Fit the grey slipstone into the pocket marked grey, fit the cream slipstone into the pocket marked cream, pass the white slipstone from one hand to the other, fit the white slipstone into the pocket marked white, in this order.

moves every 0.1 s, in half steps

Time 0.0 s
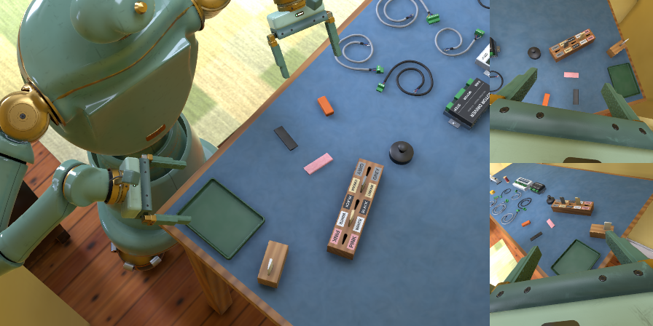C563 R447810391585551512512503401110e337812361 L513798457529575440410501457110e516791554

R498502504500500500487 L502498508500500502487
R504498504500500502500 L500494500498502500500
R514506497500504504487 L509502488496500500488
R535518480500508510500 L522512467
R556528467501512518487 L533520444498500500487
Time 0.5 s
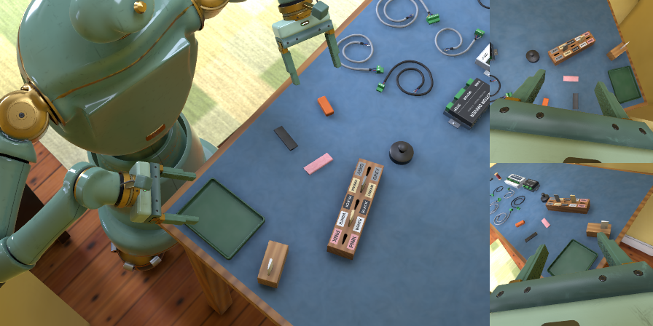C563 R452813388582556509509504400072e343813360 L516799451528575440409500458073e520795547

R570538459501516524500 L543524428
R576542454501520528488 L548526420498500500487
R578542452499520528500 L548528416
R580542452499520528487 L548528414498500498488
R574540456501520526500 L546526416
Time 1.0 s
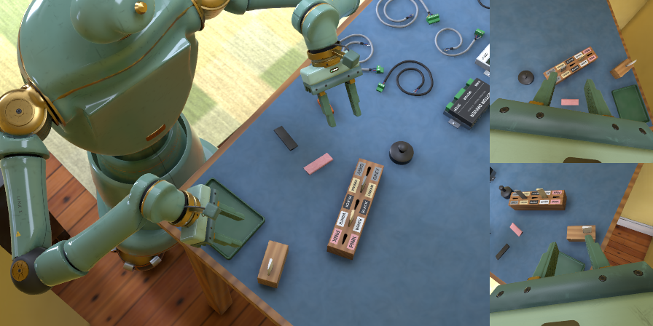C563 R475825375566575497490505401046e369810358 L530807427528575440409500458047e526808523

R566536461501518522488 L544524422498498498487
R551526470499514518500 L535520438
R531516482499508512500 L524512459e484542421
R512506493500504504500 L511504479
hold
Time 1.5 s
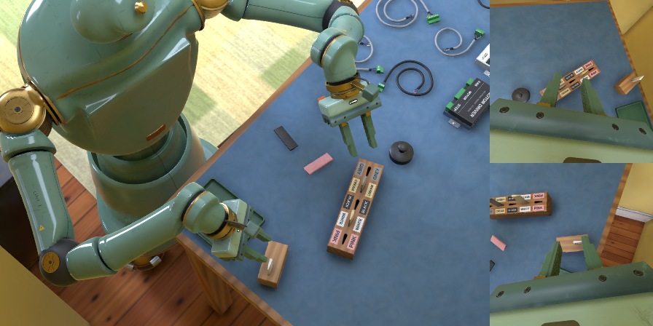C563 R485831368555583492482503402034e384807361 L537812414529575440409501458034e525815508

R498498504
hold
L500496504498500500500
hold
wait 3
R496496504 L496494504
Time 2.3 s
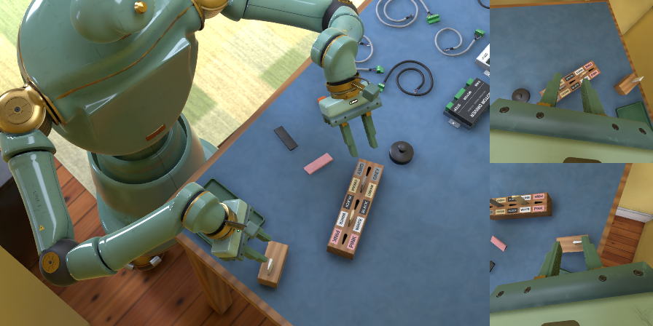C563 R485831368556583492481503402034e384807361 L537812414529574439409501458034e525815508

R496482506498502500500e523498515 L496482504498500500500e499480480
R496464506e521474519 L494462504e500446492
R496450508e519460523 L496446508e496434490
R496448506e519460523 L496446506e491440482
R498456504e521464525 L498454502e491450476
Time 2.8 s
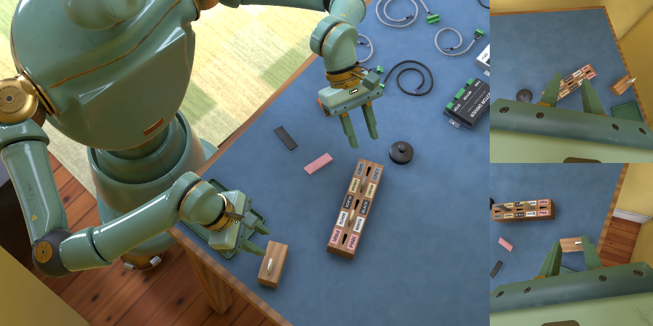C563 R485821369556583491481502402034e383797363 L537802414529574439409501458034e525799514

R498470502e521474525 L500468500e489460473
R498486502e521490523 Le491478470
L496498502
hold
hold
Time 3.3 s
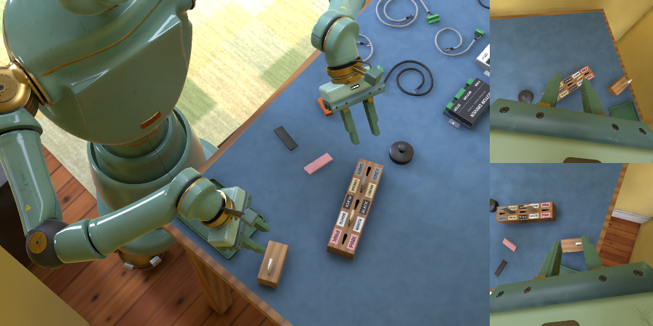C563 R485818369556583491481502402034e382792365 L537799414529574439409501458034e524791516

R496496504
hold
L498502504500496502500
L500514502502490504500
L502530502506480506500
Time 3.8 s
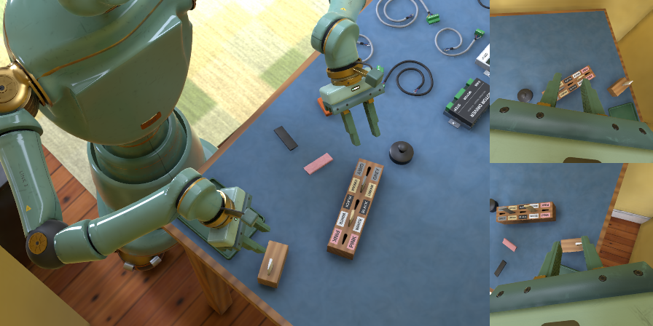C563 R485818369556583491481502402034e382792365 L538801414530575441411500455034e524792516

L502542502508472510500
L502550500508466510500
L502554500508464510500
L502552502510466510500
L502552504511466512500
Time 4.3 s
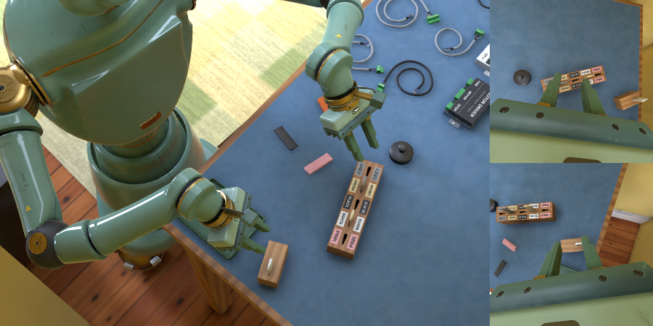C563 R485818368556583491480502402034e382792365 L539815413538583459429497430034e523794509

L500552502509464512500
L498554502508464510500
L500562502510466510500
L498574502510468510500
R498498504 L496568502506474508500
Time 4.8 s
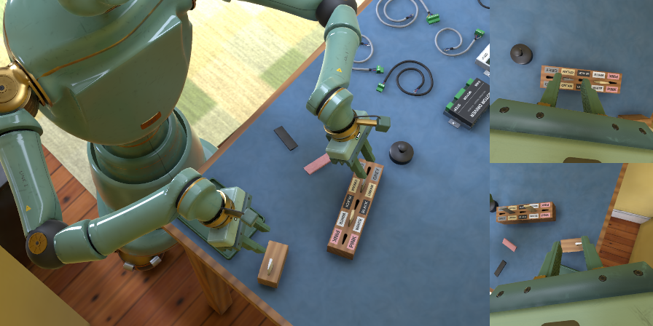C563 R485818368556583491480502402034e382792365 L541833413539590480456499410034e521798500

L494548502504484504500
L494522504502492502500
L494506504
L494498502
hold
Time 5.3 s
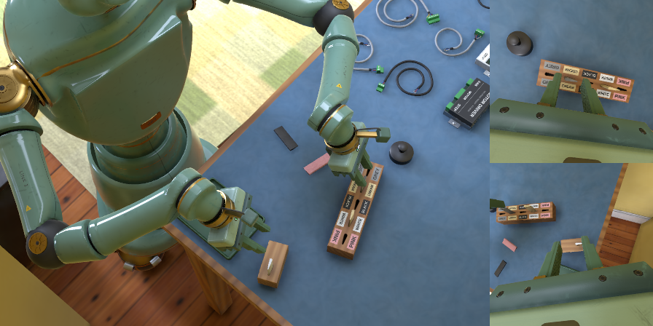C563 R485818368556583491480502402034e382792365 L541840413539591485464500407034e520800498

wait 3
L492496502
hold
L492496504
hold
hold
L496510498498500500500
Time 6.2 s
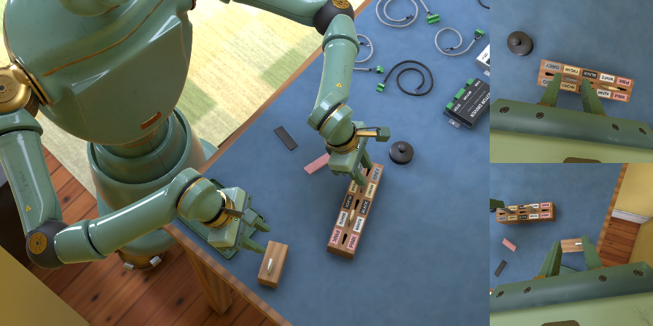C563 R485818368556583491480502402034e382792365 L541840413539591485464500407034e520800498

L498526494
L498540496498502500500
L496546502
L494538504
L492526502
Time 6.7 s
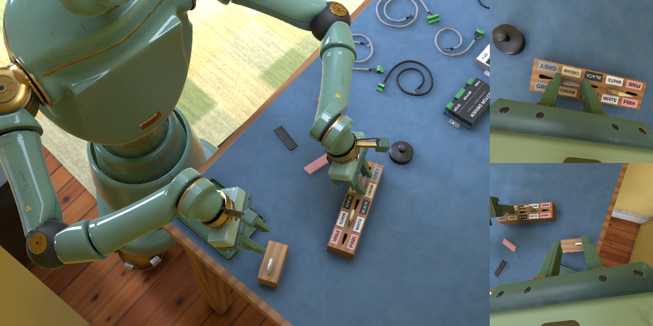C563 R485818368556583491480502402034e382792365 L541851412539591484463500407034e518805498

L492512502
hold
hold
L490496500498500500466
hold
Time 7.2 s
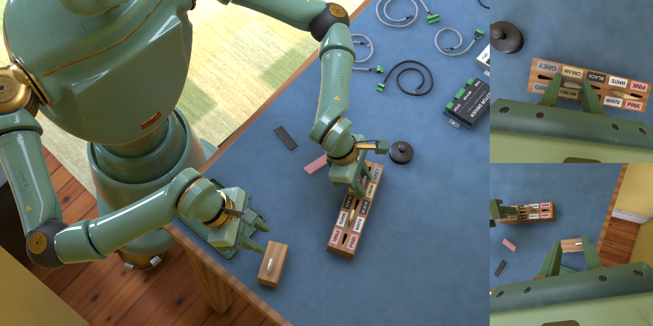C563 R485818368556583491481502402034e382792365 L541853412539591485464500407024e518806499

hold
hold
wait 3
L492484500
L492468500
L492452502
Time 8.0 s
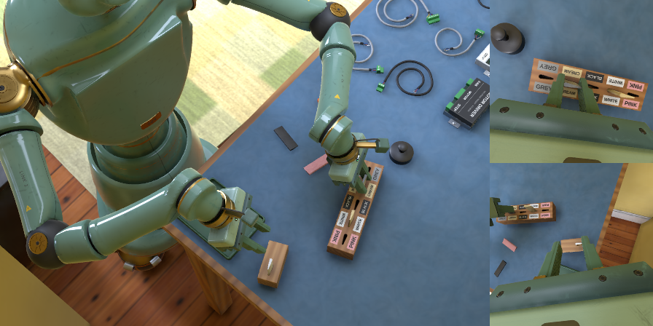C563 R485818368556583491480502402034e382792365 L541851412539591485464500407024e518805498

L494444506
L499452518
L506470534
L512492545500500500500
L512508547
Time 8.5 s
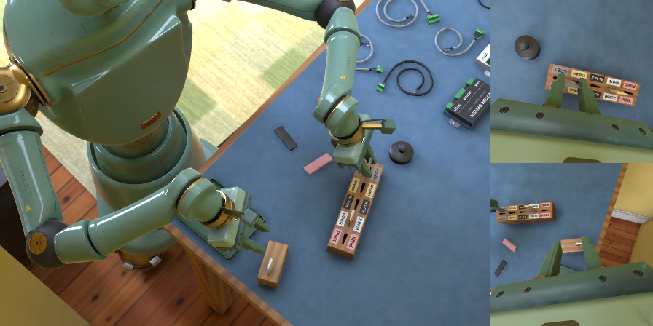C563 R485818368556583491481502402034e382792365 L544840418539591484464499407024e521800505

L505510530
L499508512
hold
hold
hold
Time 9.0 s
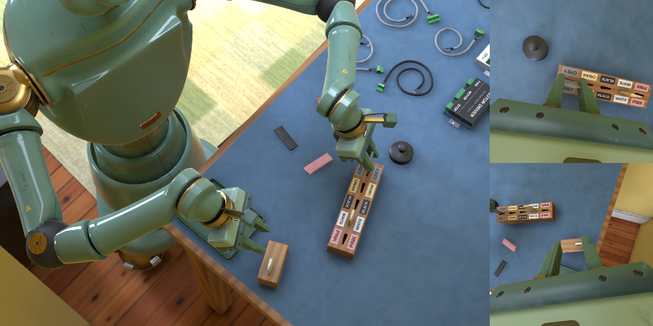C563 R485818368556583491480502402034e382792365 L545843423539591485464500407024e521801508

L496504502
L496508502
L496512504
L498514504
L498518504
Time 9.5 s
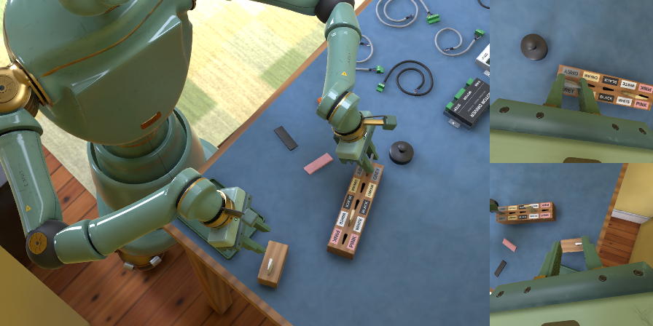C563 R485818368556583491480502402034e382792365 L546846423539591485464500407024e521802509

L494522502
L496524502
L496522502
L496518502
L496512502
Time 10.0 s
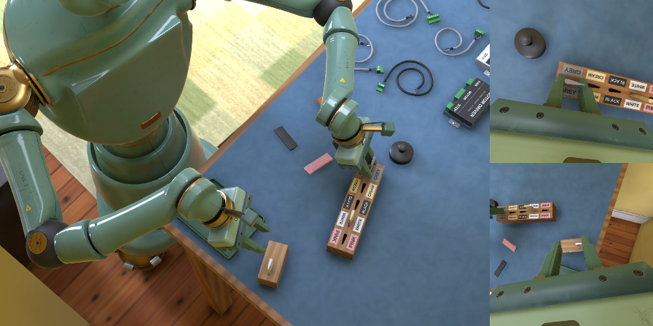C563 R485818368556583491481502402034e382792365 L545852423539591485464500407023e520805509

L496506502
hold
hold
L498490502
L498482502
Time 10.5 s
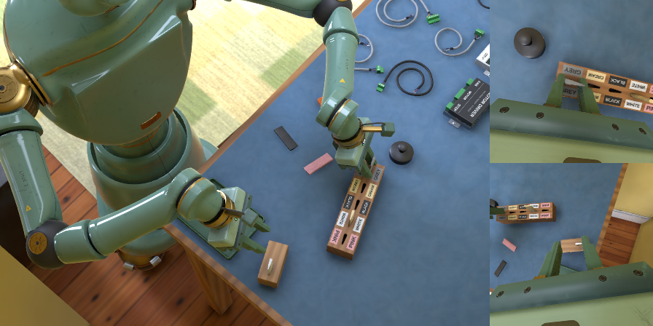C563 R485818368556583491480502402034e382792365 L545852423539591485464500407023e520806509

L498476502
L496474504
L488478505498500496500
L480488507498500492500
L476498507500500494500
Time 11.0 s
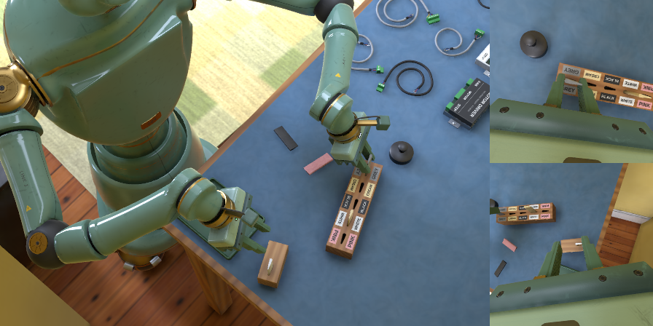C563 R485818368556583491481502402034e382792365 L543847423543589484464500407023e521804510

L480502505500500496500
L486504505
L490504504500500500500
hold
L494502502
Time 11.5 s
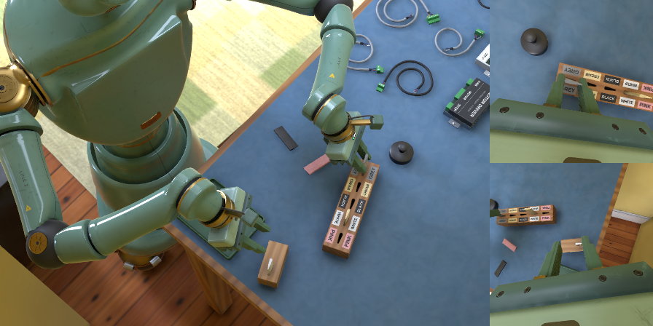C563 R485818368556583491481502402034e382792365 L542847424545588484465501406023e520804510

hold
L496500502500498504500
L498500502498494506500
L498502502
L496508502
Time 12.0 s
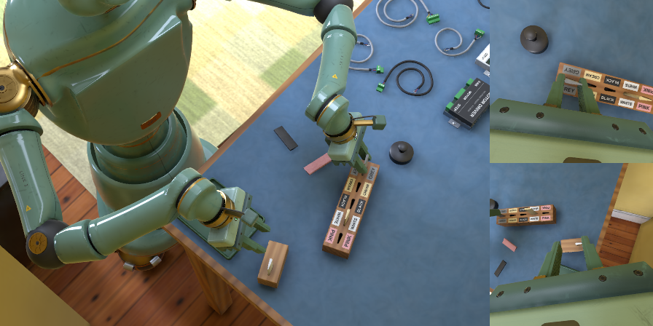C563 R485818368556583491480502402034e382792365 L542848423543589485467499406023e520804509

L496512502
L496512502
L496508504
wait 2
L496498502
L496500502
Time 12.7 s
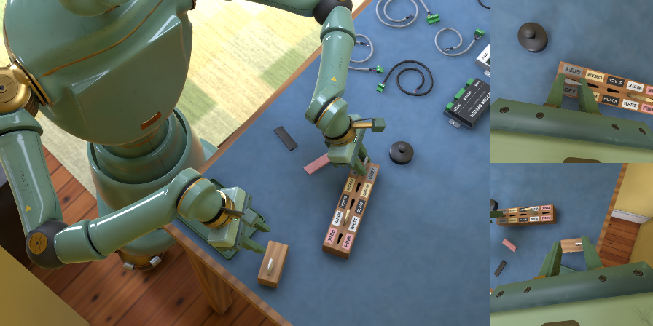C563 R485818368556583491480502402034e382792365 L542850423543589484467499406023e520805509

L496506502
L496512502
L496512502500500502500
L496508502
L496504502
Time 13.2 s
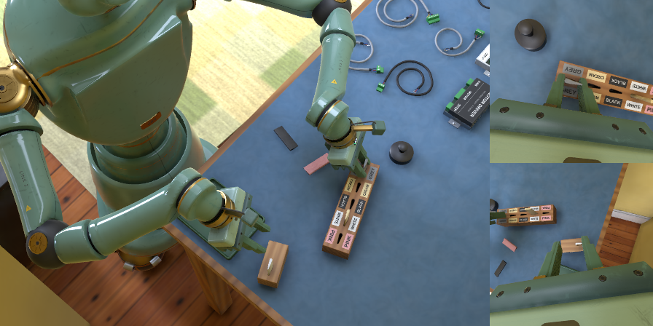C563 R485818368556583491481502402034e382792365 L542853423542590485467499406023e520806509

hold
hold
L496502502500500500510
L496502502498500500509
hold
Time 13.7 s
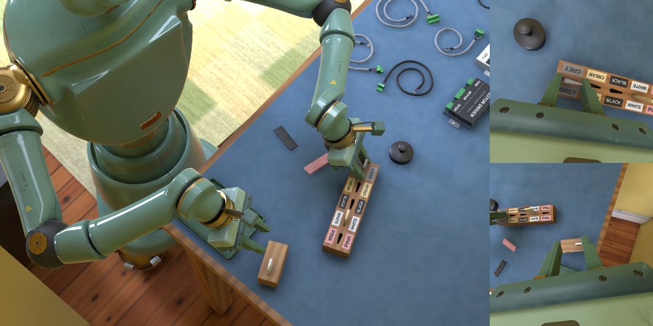C563 R485818368556583491480502402034e382792365 L542853423542589484467499406033e520807509

hold
hold
hold
L496474504
L496450502
L494434498
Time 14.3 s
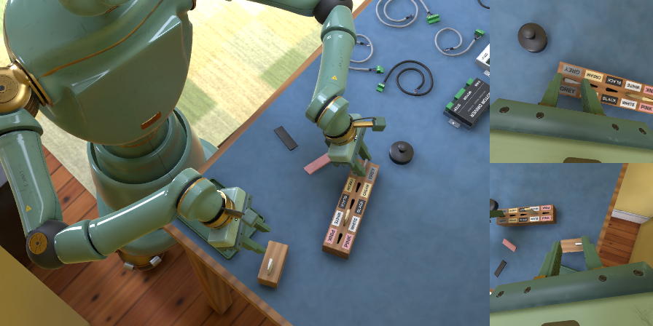C563 R485818368556583491480502402034e382792365 L542850423542589484467499406032e520804510

L491432488
L482456461
L471484433502502502500
L460498414502504502500
L454500408500504502500
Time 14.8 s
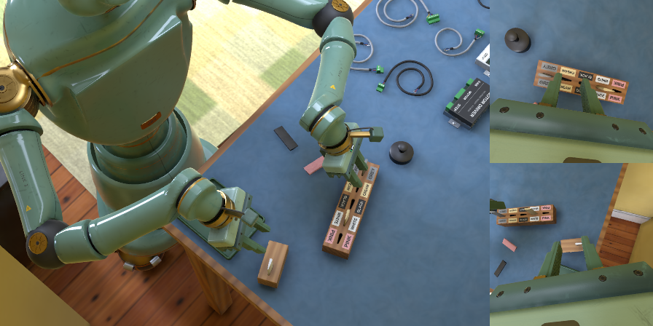C563 R485818368556583491480502402034e382792365 L537839409541590484465499406032e519800494

L452500412500506500500
L456500426498506500500
L470498455
L481498483498502500500
hold
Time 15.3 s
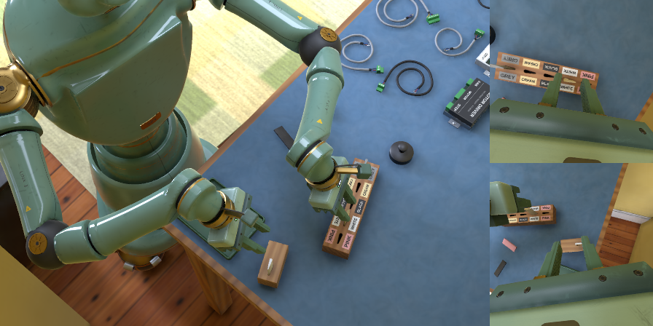C563 R485818368556583491480502402034e382791365 L530840392540590484463500407032e512800478

hold
hold
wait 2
L482492501
L482500501
L480512499
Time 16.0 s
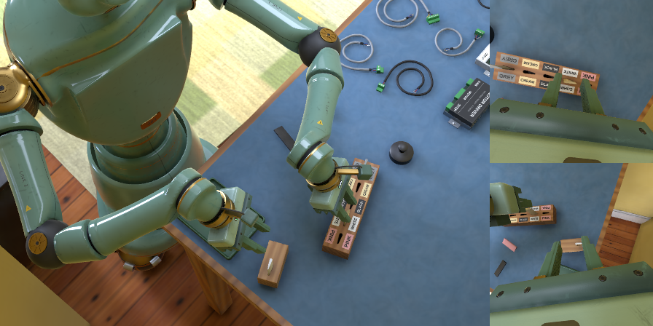C563 R485818368556583491480502402034e382792365 L531841392540590484464500407032e512801478

L480524499498506500500
L482534501
L482530501
L482520501
L482508501
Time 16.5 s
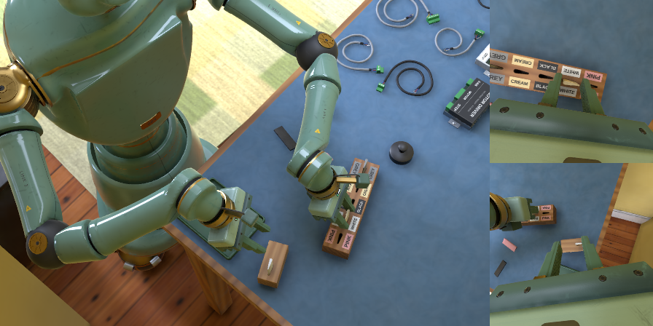C563 R485818368556583491481502402034e382792365 L531850392540590484463500407032e510805478

L482500501
hold
L480492499
L480490499498504500468
hold
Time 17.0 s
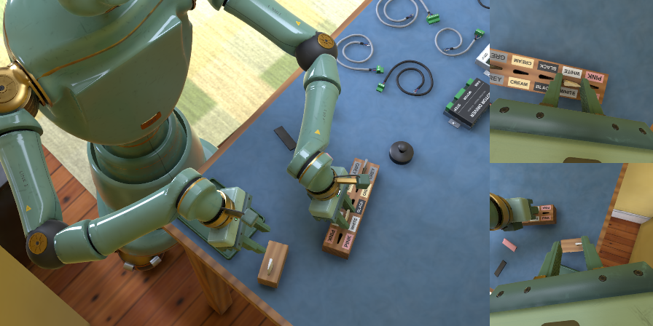C563 R485818368556583491481502402034e382792365 L531851392540590484463500407030e510805478

hold
hold
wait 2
L480478499
L480464499
L480448499
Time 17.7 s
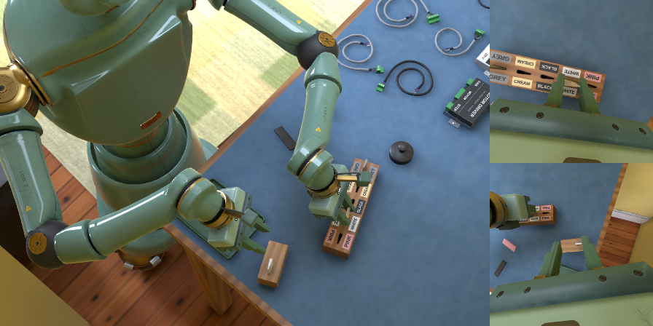C563 R485818368556583491480502402034e382792365 L531847392540590484463500407023e510804478

L482440503
L489450519
L498466538498504500500
L513480565498502500500
L524492583500500500500
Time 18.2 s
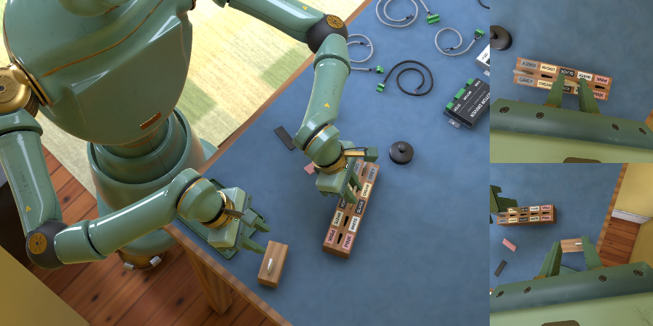C563 R485818368556583491481502402034e382792365 L535838403540590484464500407023e516800486

L520504575
L511510554
L501510528
L496506510
hold
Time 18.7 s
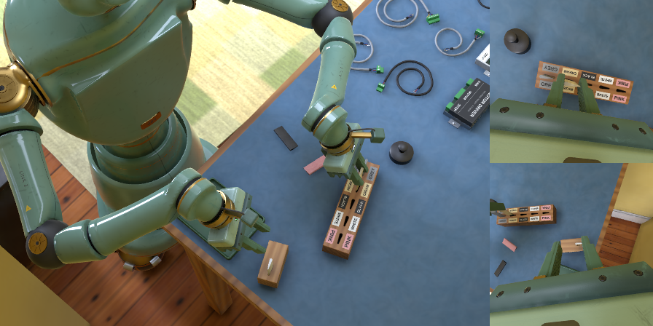C563 R485818368556583491480502402034e382792365 L539841413540590484463500407023e519802498

hold
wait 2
L494502502
L494508502
L496510502
L496508504
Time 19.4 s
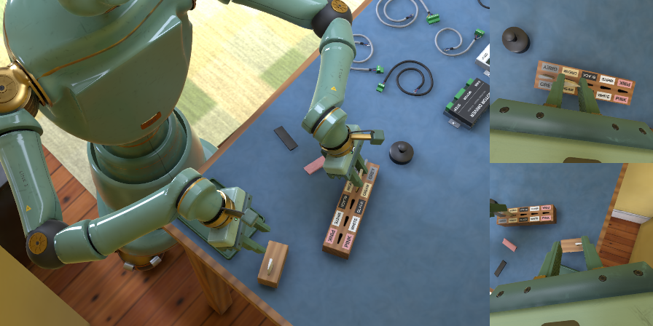C563 R485818368556583491481502402034e382792365 L539842413540590484463500407023e519803498

L496508504
L494510504
L494516502
L494520502
L494518502
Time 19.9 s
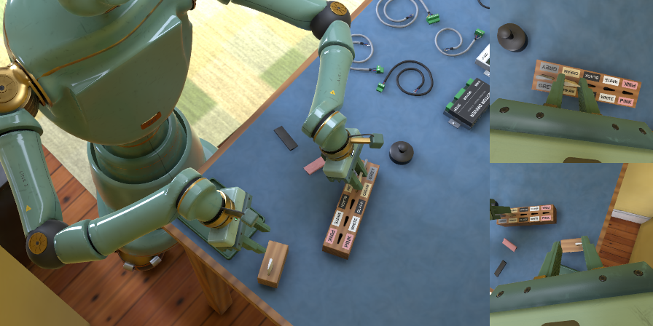C563 R485818368556583491480502402034e382792365 L539847413540590484463500407023e518805498

L494518504
L494516504
L496512502
L496504502
hold
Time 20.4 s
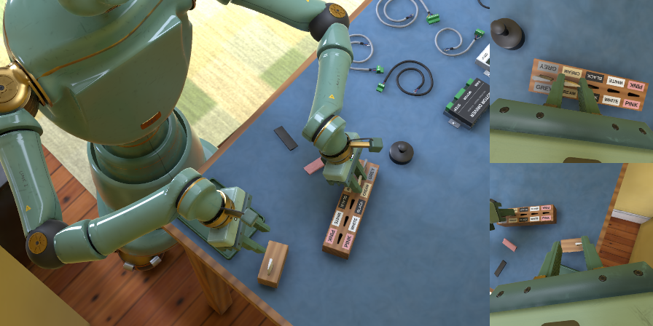C563 R485818368556583491480502402034e382791365 L539851413540590484464500407023e518807499

hold
L494500502500500500510
L494500502500500500508
hold
hold
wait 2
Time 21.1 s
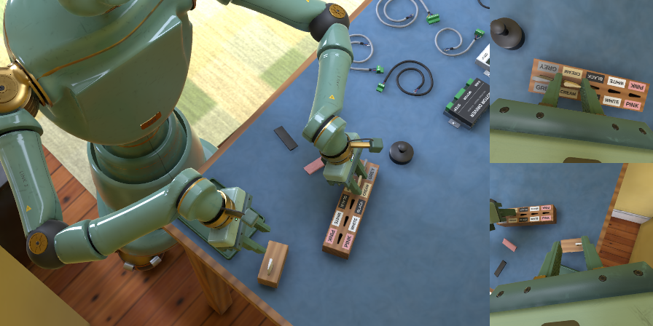C563 R485818368556583491481502402034e382792365 L539851413540590485464500407031e518807499

hold
hold
L494498502
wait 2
R502516502502502506500 L494474502
R506538500502506510500 L494450502
R510564498501508516500 L492436500498500502500
R512582497501510518500 L486430499496500508503
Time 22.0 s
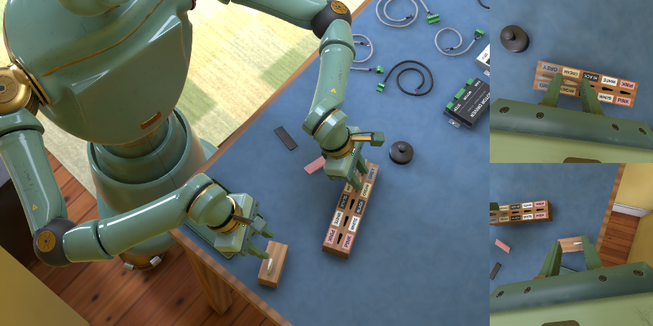C563 R487826367549587490477502403034e386793367 L539842413540590484464500407031e519803498

R510574502499508512500 L480434495493500518500
R504552506498504506500 L471438489489500527500
R498526508 L465438488488502533500
R497506512 L461436486486502535500
L461434484486502535500
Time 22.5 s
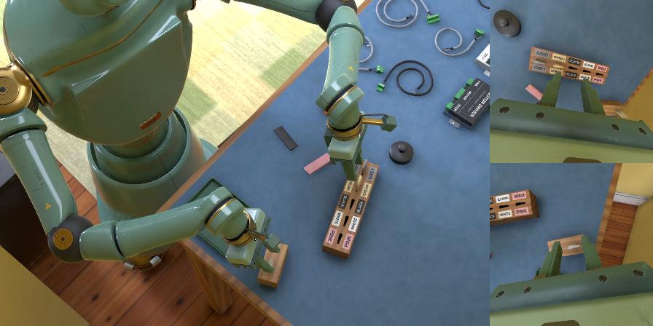C563 R488840365542590488471500404034e389798370 L534827410519595477466484407034e521794497

L461432486486502535504
L459432486486502535500
L459432486486504535500
L461436488487504531500
L465444490487504525500
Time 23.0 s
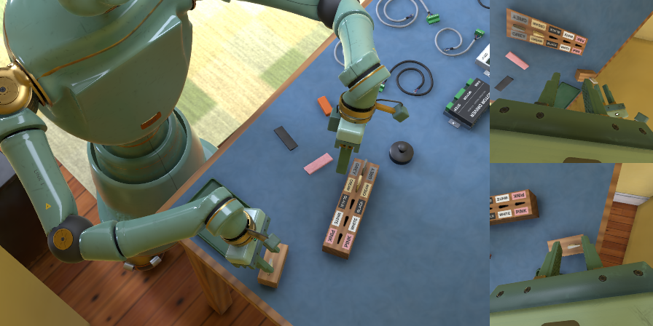C563 R488840366542590487471500404034e389798370 L526810406487593465476463410038e522788495

L472460493491504514500
L478478499494504506500
hold
hold
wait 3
L484494503
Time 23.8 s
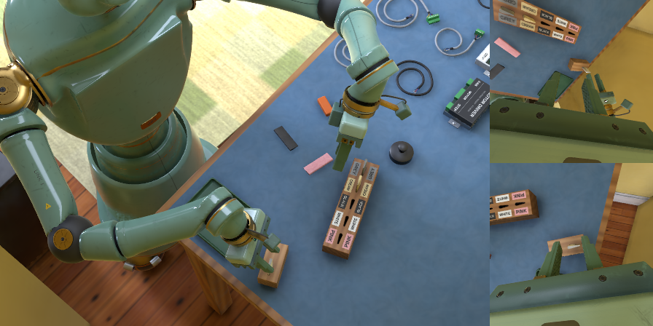C563 R488840365542590487471500404034e389798370 L523804404476589461481457412038e522787495

hold
hold
R497510514500498500500 L486494503
R495526516
R497538516
R497540514
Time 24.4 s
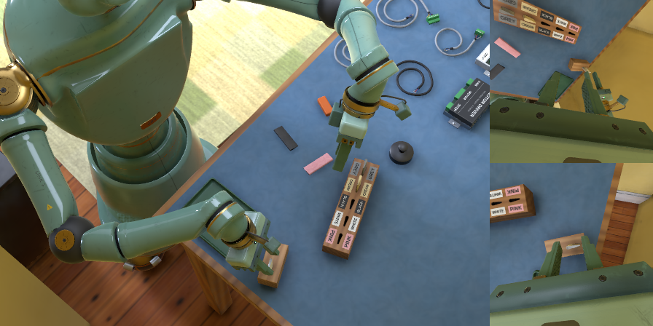C563 R488846366541590488471500404034e389801371 L523805404476589461481457412038e522787495

R499532514
R499520514500498498500
R499506516
hold
R499494516
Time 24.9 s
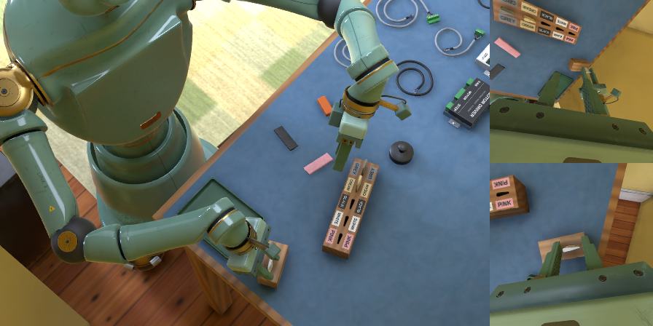C563 R488852366541590487470500405034e389805372 L523805404476589461481457412038e522787495

R499494516500496498466
hold
hold
hold
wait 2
R499480516 L482490503
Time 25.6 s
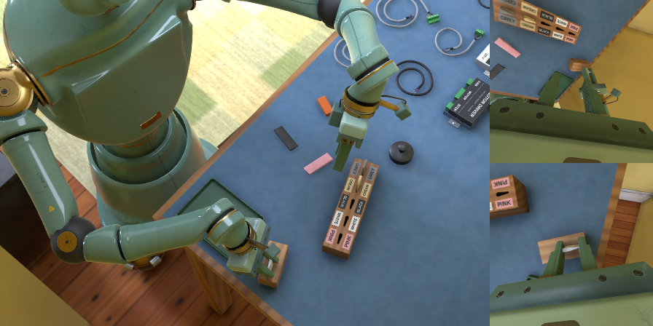C563 R488852366541590488470500404024e388805372 L523805404476589461481457412038e522787495

R499464516 L482488501496504500500
R499448516 L480484499496504502500
R499438516 L478482499494506504500
R499432518498494494500 L478480499494506504500
R501432520495492486500 L476480501494504504500
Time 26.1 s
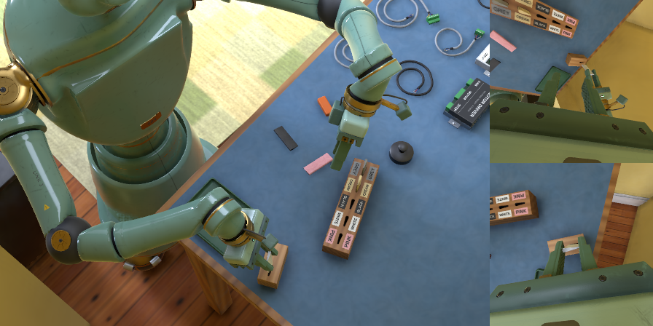C563 R488838366544589487471500404024e388799370 L522802403471587460483454413038e521786494

R503444520493488478500 L476480499494504504500
R503456518491486472500 L476480499494504504500
R503466514488484469500 L474480499494506504500
R503472516488484467500 L476478499494506504500
R503474516490484466500 L476478499494504504500
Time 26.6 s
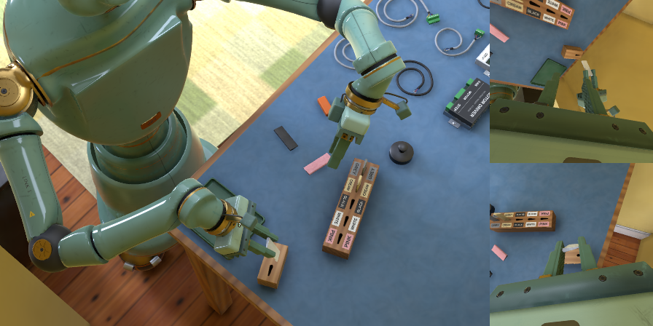C563 R489828368566574487483497402024e379802367 L520798402465584458487451414038e521785494

R503476518490484468500 L474480501494504504500
R503476518488484467500 L474480501494506502500
R501474518488484467500 L476478501494506502500
R499474518488484467500 L474478501494506504500
R501474522490484468500 L474480501494506504500
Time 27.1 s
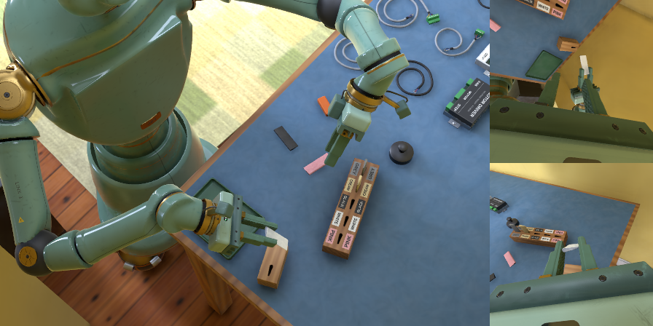C563 R490820372589545493497490401024e369811368 L518794401459579455491448415038e521785493

R501476524490484468500 L472480501494506502500
R499476524488484467500e496512506 L472480501494506502500
R497476524488484467500e496492496 L472480501494506504500
R497476526490484468500e502478490 L472480501494506504500
R497478526490482468500e507476488 L472480501494506502500
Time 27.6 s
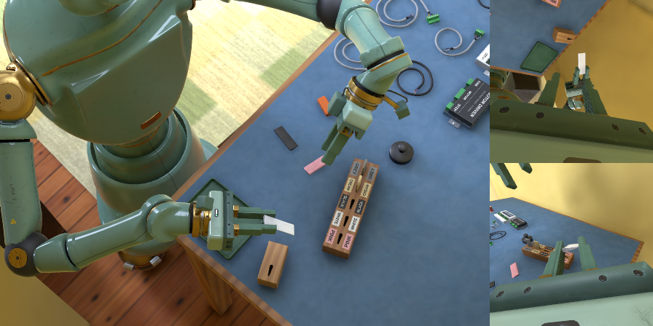C563 R491811376599514503506479402024e362815369 L516790400453575453495445417038e521784492

R497476526490482466500e514478489 L472480501494506502500
R495476524490484466500e520484493 L470480501494506502500
R495474526490484468500 L470478501492506502500
R495474526490484468500 L470478503492506502500
R495474522488484467500 L470480503494506502500
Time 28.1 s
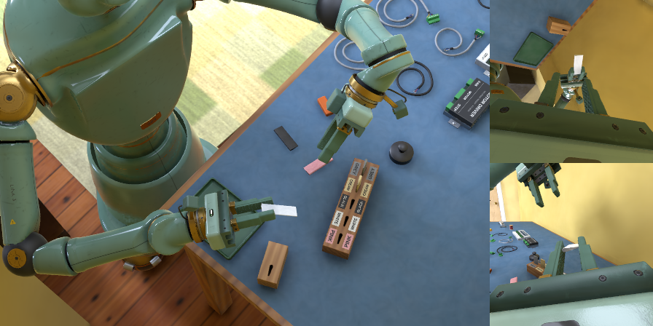C563 R490803380597484518511466407024e360817369 L514786399448570451499442418038e521784491

R495474522488484467500e545514514 L470480503494506502500
R493474522490484466500e551522522 L470480503494506504500
R493474524490484468500e557524525 L470480503494506504500
R493472522490484466500e563524529 L466482502494506502500
R491474522488484467500e570522533 L452486498494506502500
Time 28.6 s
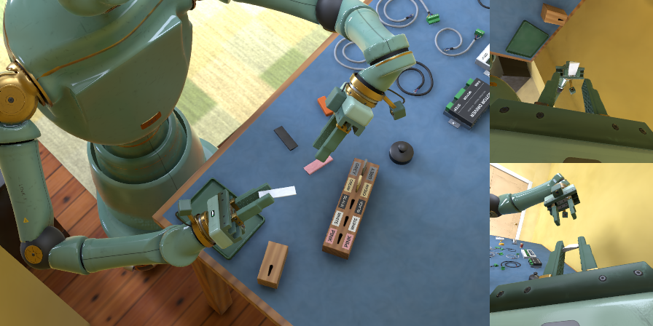C563 R489796385585460533512454412024e366825375 L512783398444566450504441419038e520784491

R487472525488484467500e576518534 L440492493494506502500
R485466529490482464500e582512534 L437498491494506500500
R485464529488482465500e586504532 L444502493494504498500
R485466531488484469500e584494530 L458502500496504498500
R484468533491486472500e577486524
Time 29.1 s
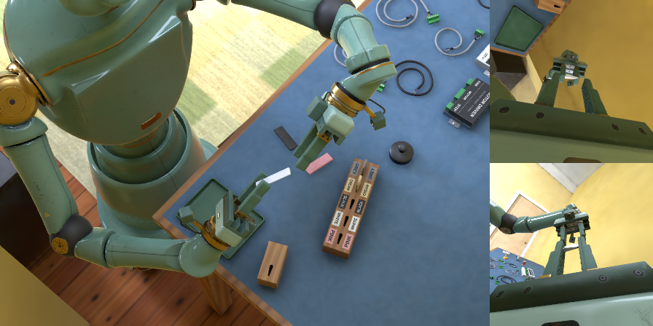C563 R487789389563440550507441419024e378831384 L503784394441562448506440420038e519787489

R483472529493490480500e563482515
Re550482508 L480494507
R489484519498496494500
hold
hold
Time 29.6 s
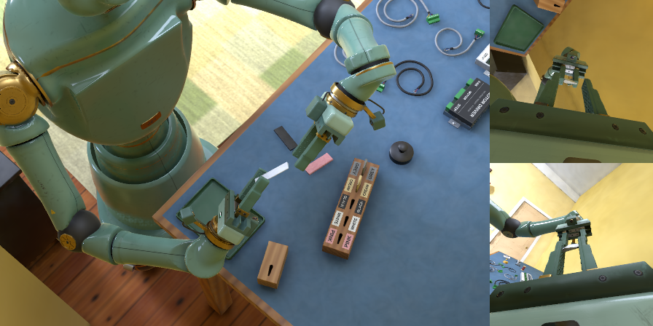C563 R486788390558437552506440420024e382832386 L503784394441562448506440420038e519787489

L474498503496504496500
L466502498
R487484517 L454508494496502496500
L446512493
L452508494
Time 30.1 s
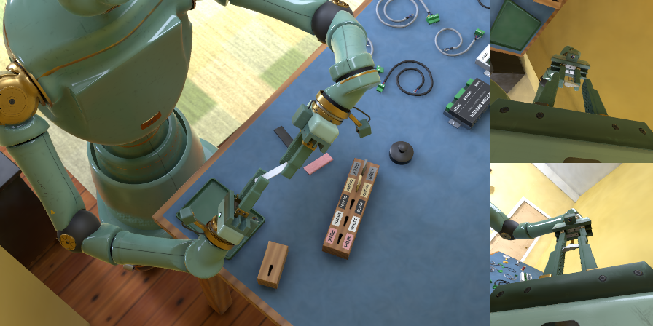C563 R486788390558437552506440420024e382832386 L495787391442562447506439421038e518790487

L462504498
hold
L484498507
L486496507
L486494507498502498461
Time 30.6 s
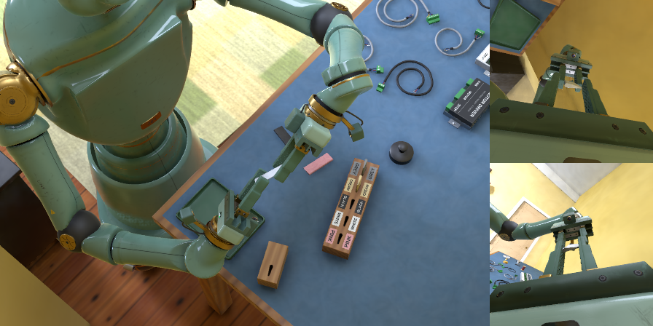C563 R486788390558437552506440420024e382832386 L493788390442562447506439421036e518791486

hold
hold
L488496507498504498500
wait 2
L486496509
hold
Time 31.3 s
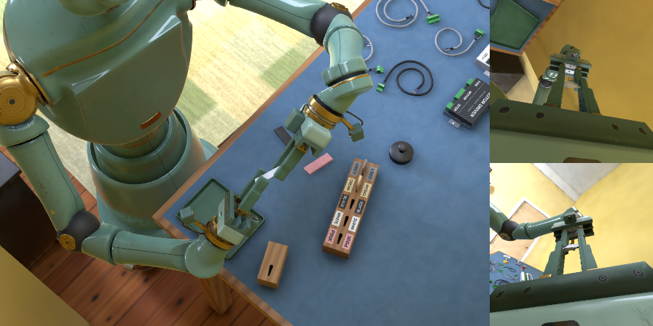C563 R486788390558438552506440421024e382832386 L493788390442562447506439421024e518791486

hold
R489484519498496496519
hold
hold
hold
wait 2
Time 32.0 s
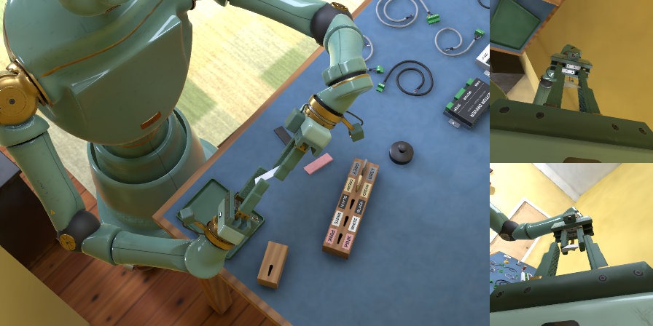C563 R486788390558438552507440421043e382832386 L493788390442562448506439421024e518791486

R468494510498498496500 L496492510
R450502500e504502506 L509492514500504494500
R442500495498498496500e504506508 L511508512501504484500
R442494493e504500502 L510526508505504474500
R441482485498498496500 L516538507508504468500
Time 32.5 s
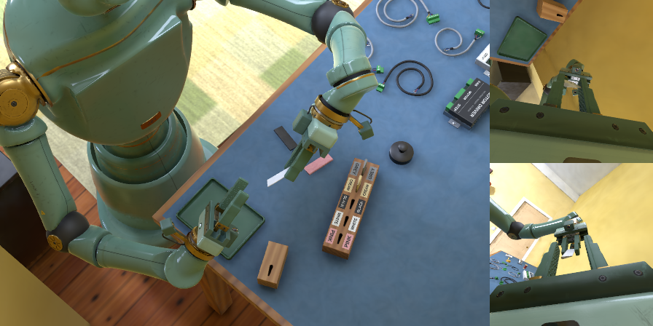C563 R477791385559438552506440420043e374836388 L498791391448569450500441419024e518789486

R443470479 L520544505508504464500
R449470480 L522546505508504462500
R457474486 L522544505510504461500
R470480497 L524544505510504461500
R484486505 L524544505510504461500
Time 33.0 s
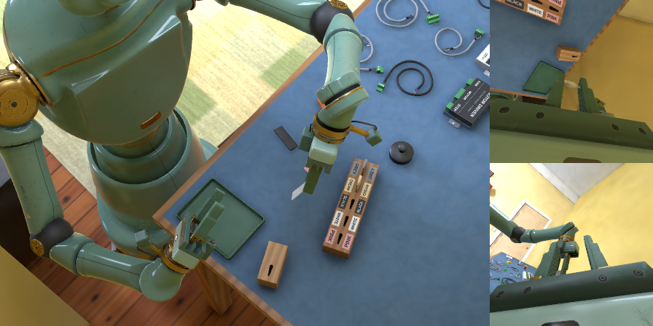C563 R466786378558438552506439421043e366835384 L509807391477589461480457412024e518787484

L524542505510504461500
L524540503508504462500
R493494512 L524540503508504462500
L524540503510504463500
L524540503510504463500
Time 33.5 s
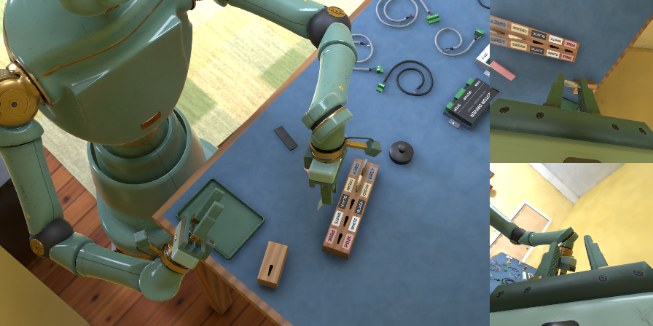C563 R466786378558437552506439421043e366835384 L520820392509596473468477408024e516788481

L524540503508504464500
L522540503508504464500
L522540503510502463500
L516542503509502470500
L506544502505504480500
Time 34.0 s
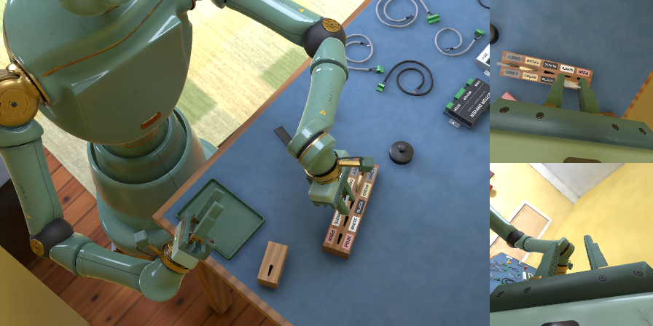C563 R466786378558437552506439421043e366835384 L530833392538591483463498407024e514793478

L496544502502504490500
L486540503
L482522501
L482504501
hold
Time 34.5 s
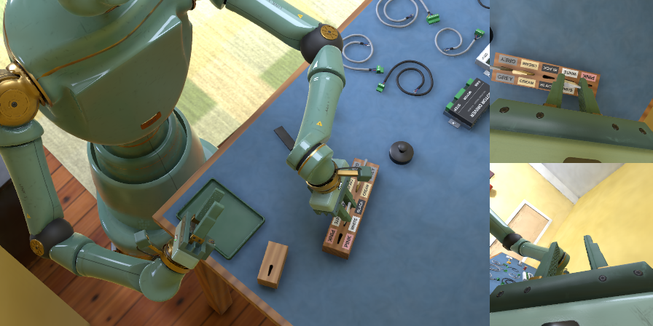C563 R466786378558437552506439421043e366835384 L531842392540590484463500407024e512798478

hold
hold
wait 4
L480500501498504498500
L480508501
L482508501
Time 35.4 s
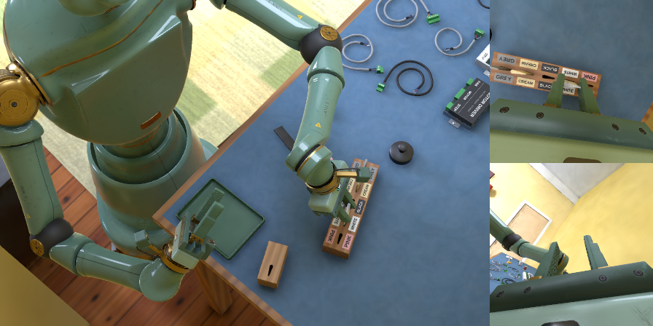C563 R466786378558437552506439421043e366835384 L531843392541590484464500407024e512799478

L482506501
L480506501
L480506501496504500500
L480510501
L480514501
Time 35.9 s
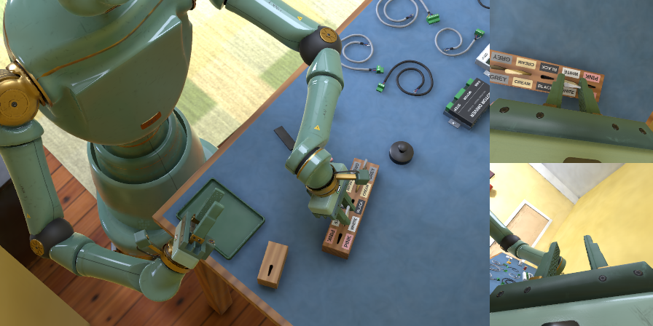C563 R466786378558437552506439421043e366835384 L531847392541590483464499407024e512801479

L482514499
L482514499
L480510499
L480506501
L480500501
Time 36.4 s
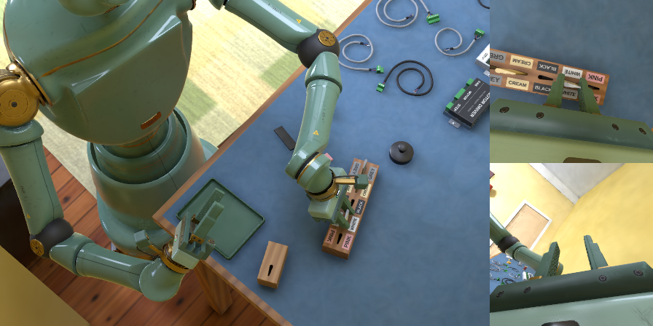C563 R466786378558437552506439421043e366835384 L531852392542589483464499407024e511803479

hold
hold
L480496499
L480496499498504502510
L480496499498504502508
hold
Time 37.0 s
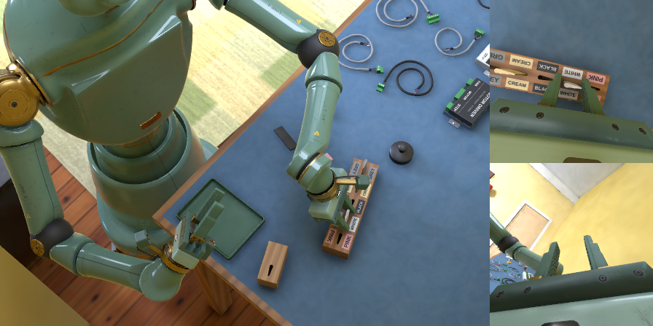C563 R466786378558437552506439421043e366835384 L531852392541590484464499407032e511803479

hold
hold
hold
L480470499
L480444501498504500506
L478426505
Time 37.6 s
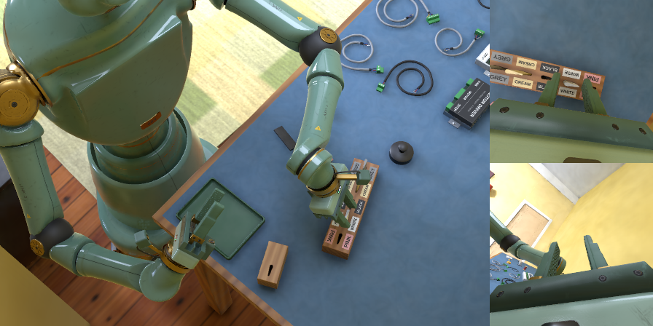C563 R466786378558437552506439421043e366835384 L531845393541590484465499406038e512801479

L475420513500504500509
L467424532
L458432550498502500508e508470502
L453436558
L453440554500502500505
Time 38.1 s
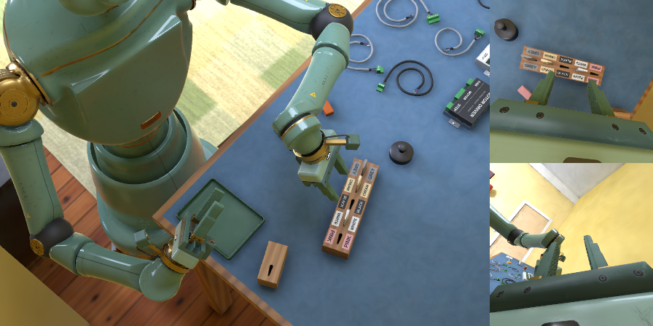C563 R466786378558437552506439421043e366835384 L524827404542589483465499406060e518791485

L466458536
L481478519
L490492508
hold
hold
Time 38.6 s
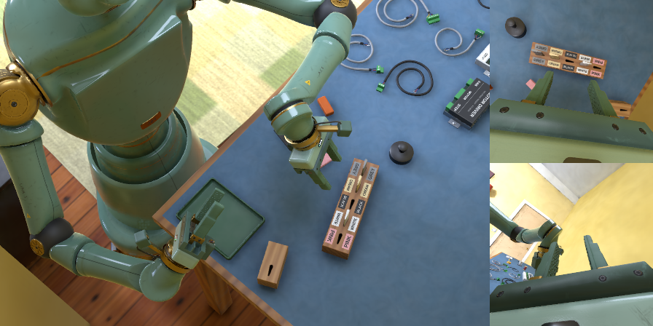C563 R466786378558437552506439421043e366835384 L521824407541590484464499407060e519786488

hold
hold
hold
hold
hold
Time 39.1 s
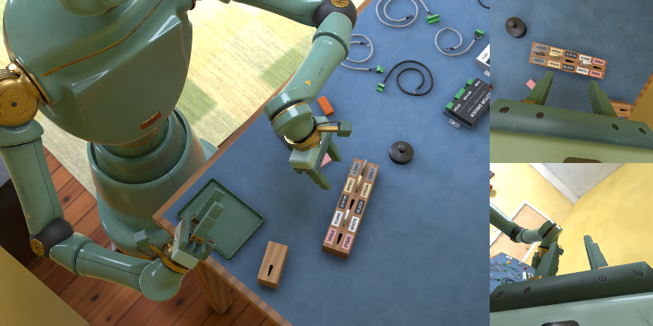C563 R466786378558437552506439421043e366835384 L521824407541590484464500407060e519786488

hold
hold
hold
hold
hold
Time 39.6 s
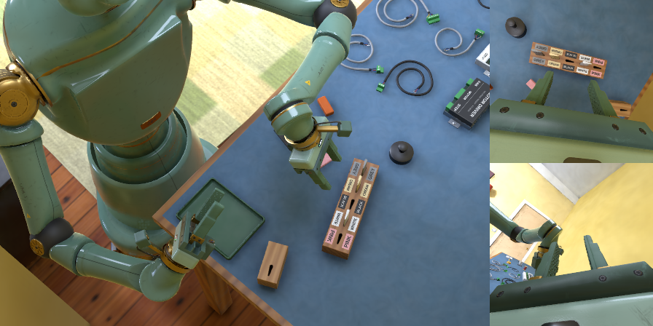C563 R466786378558437552506439421043e366835384 L521824407541590484464500407060e519786488

done
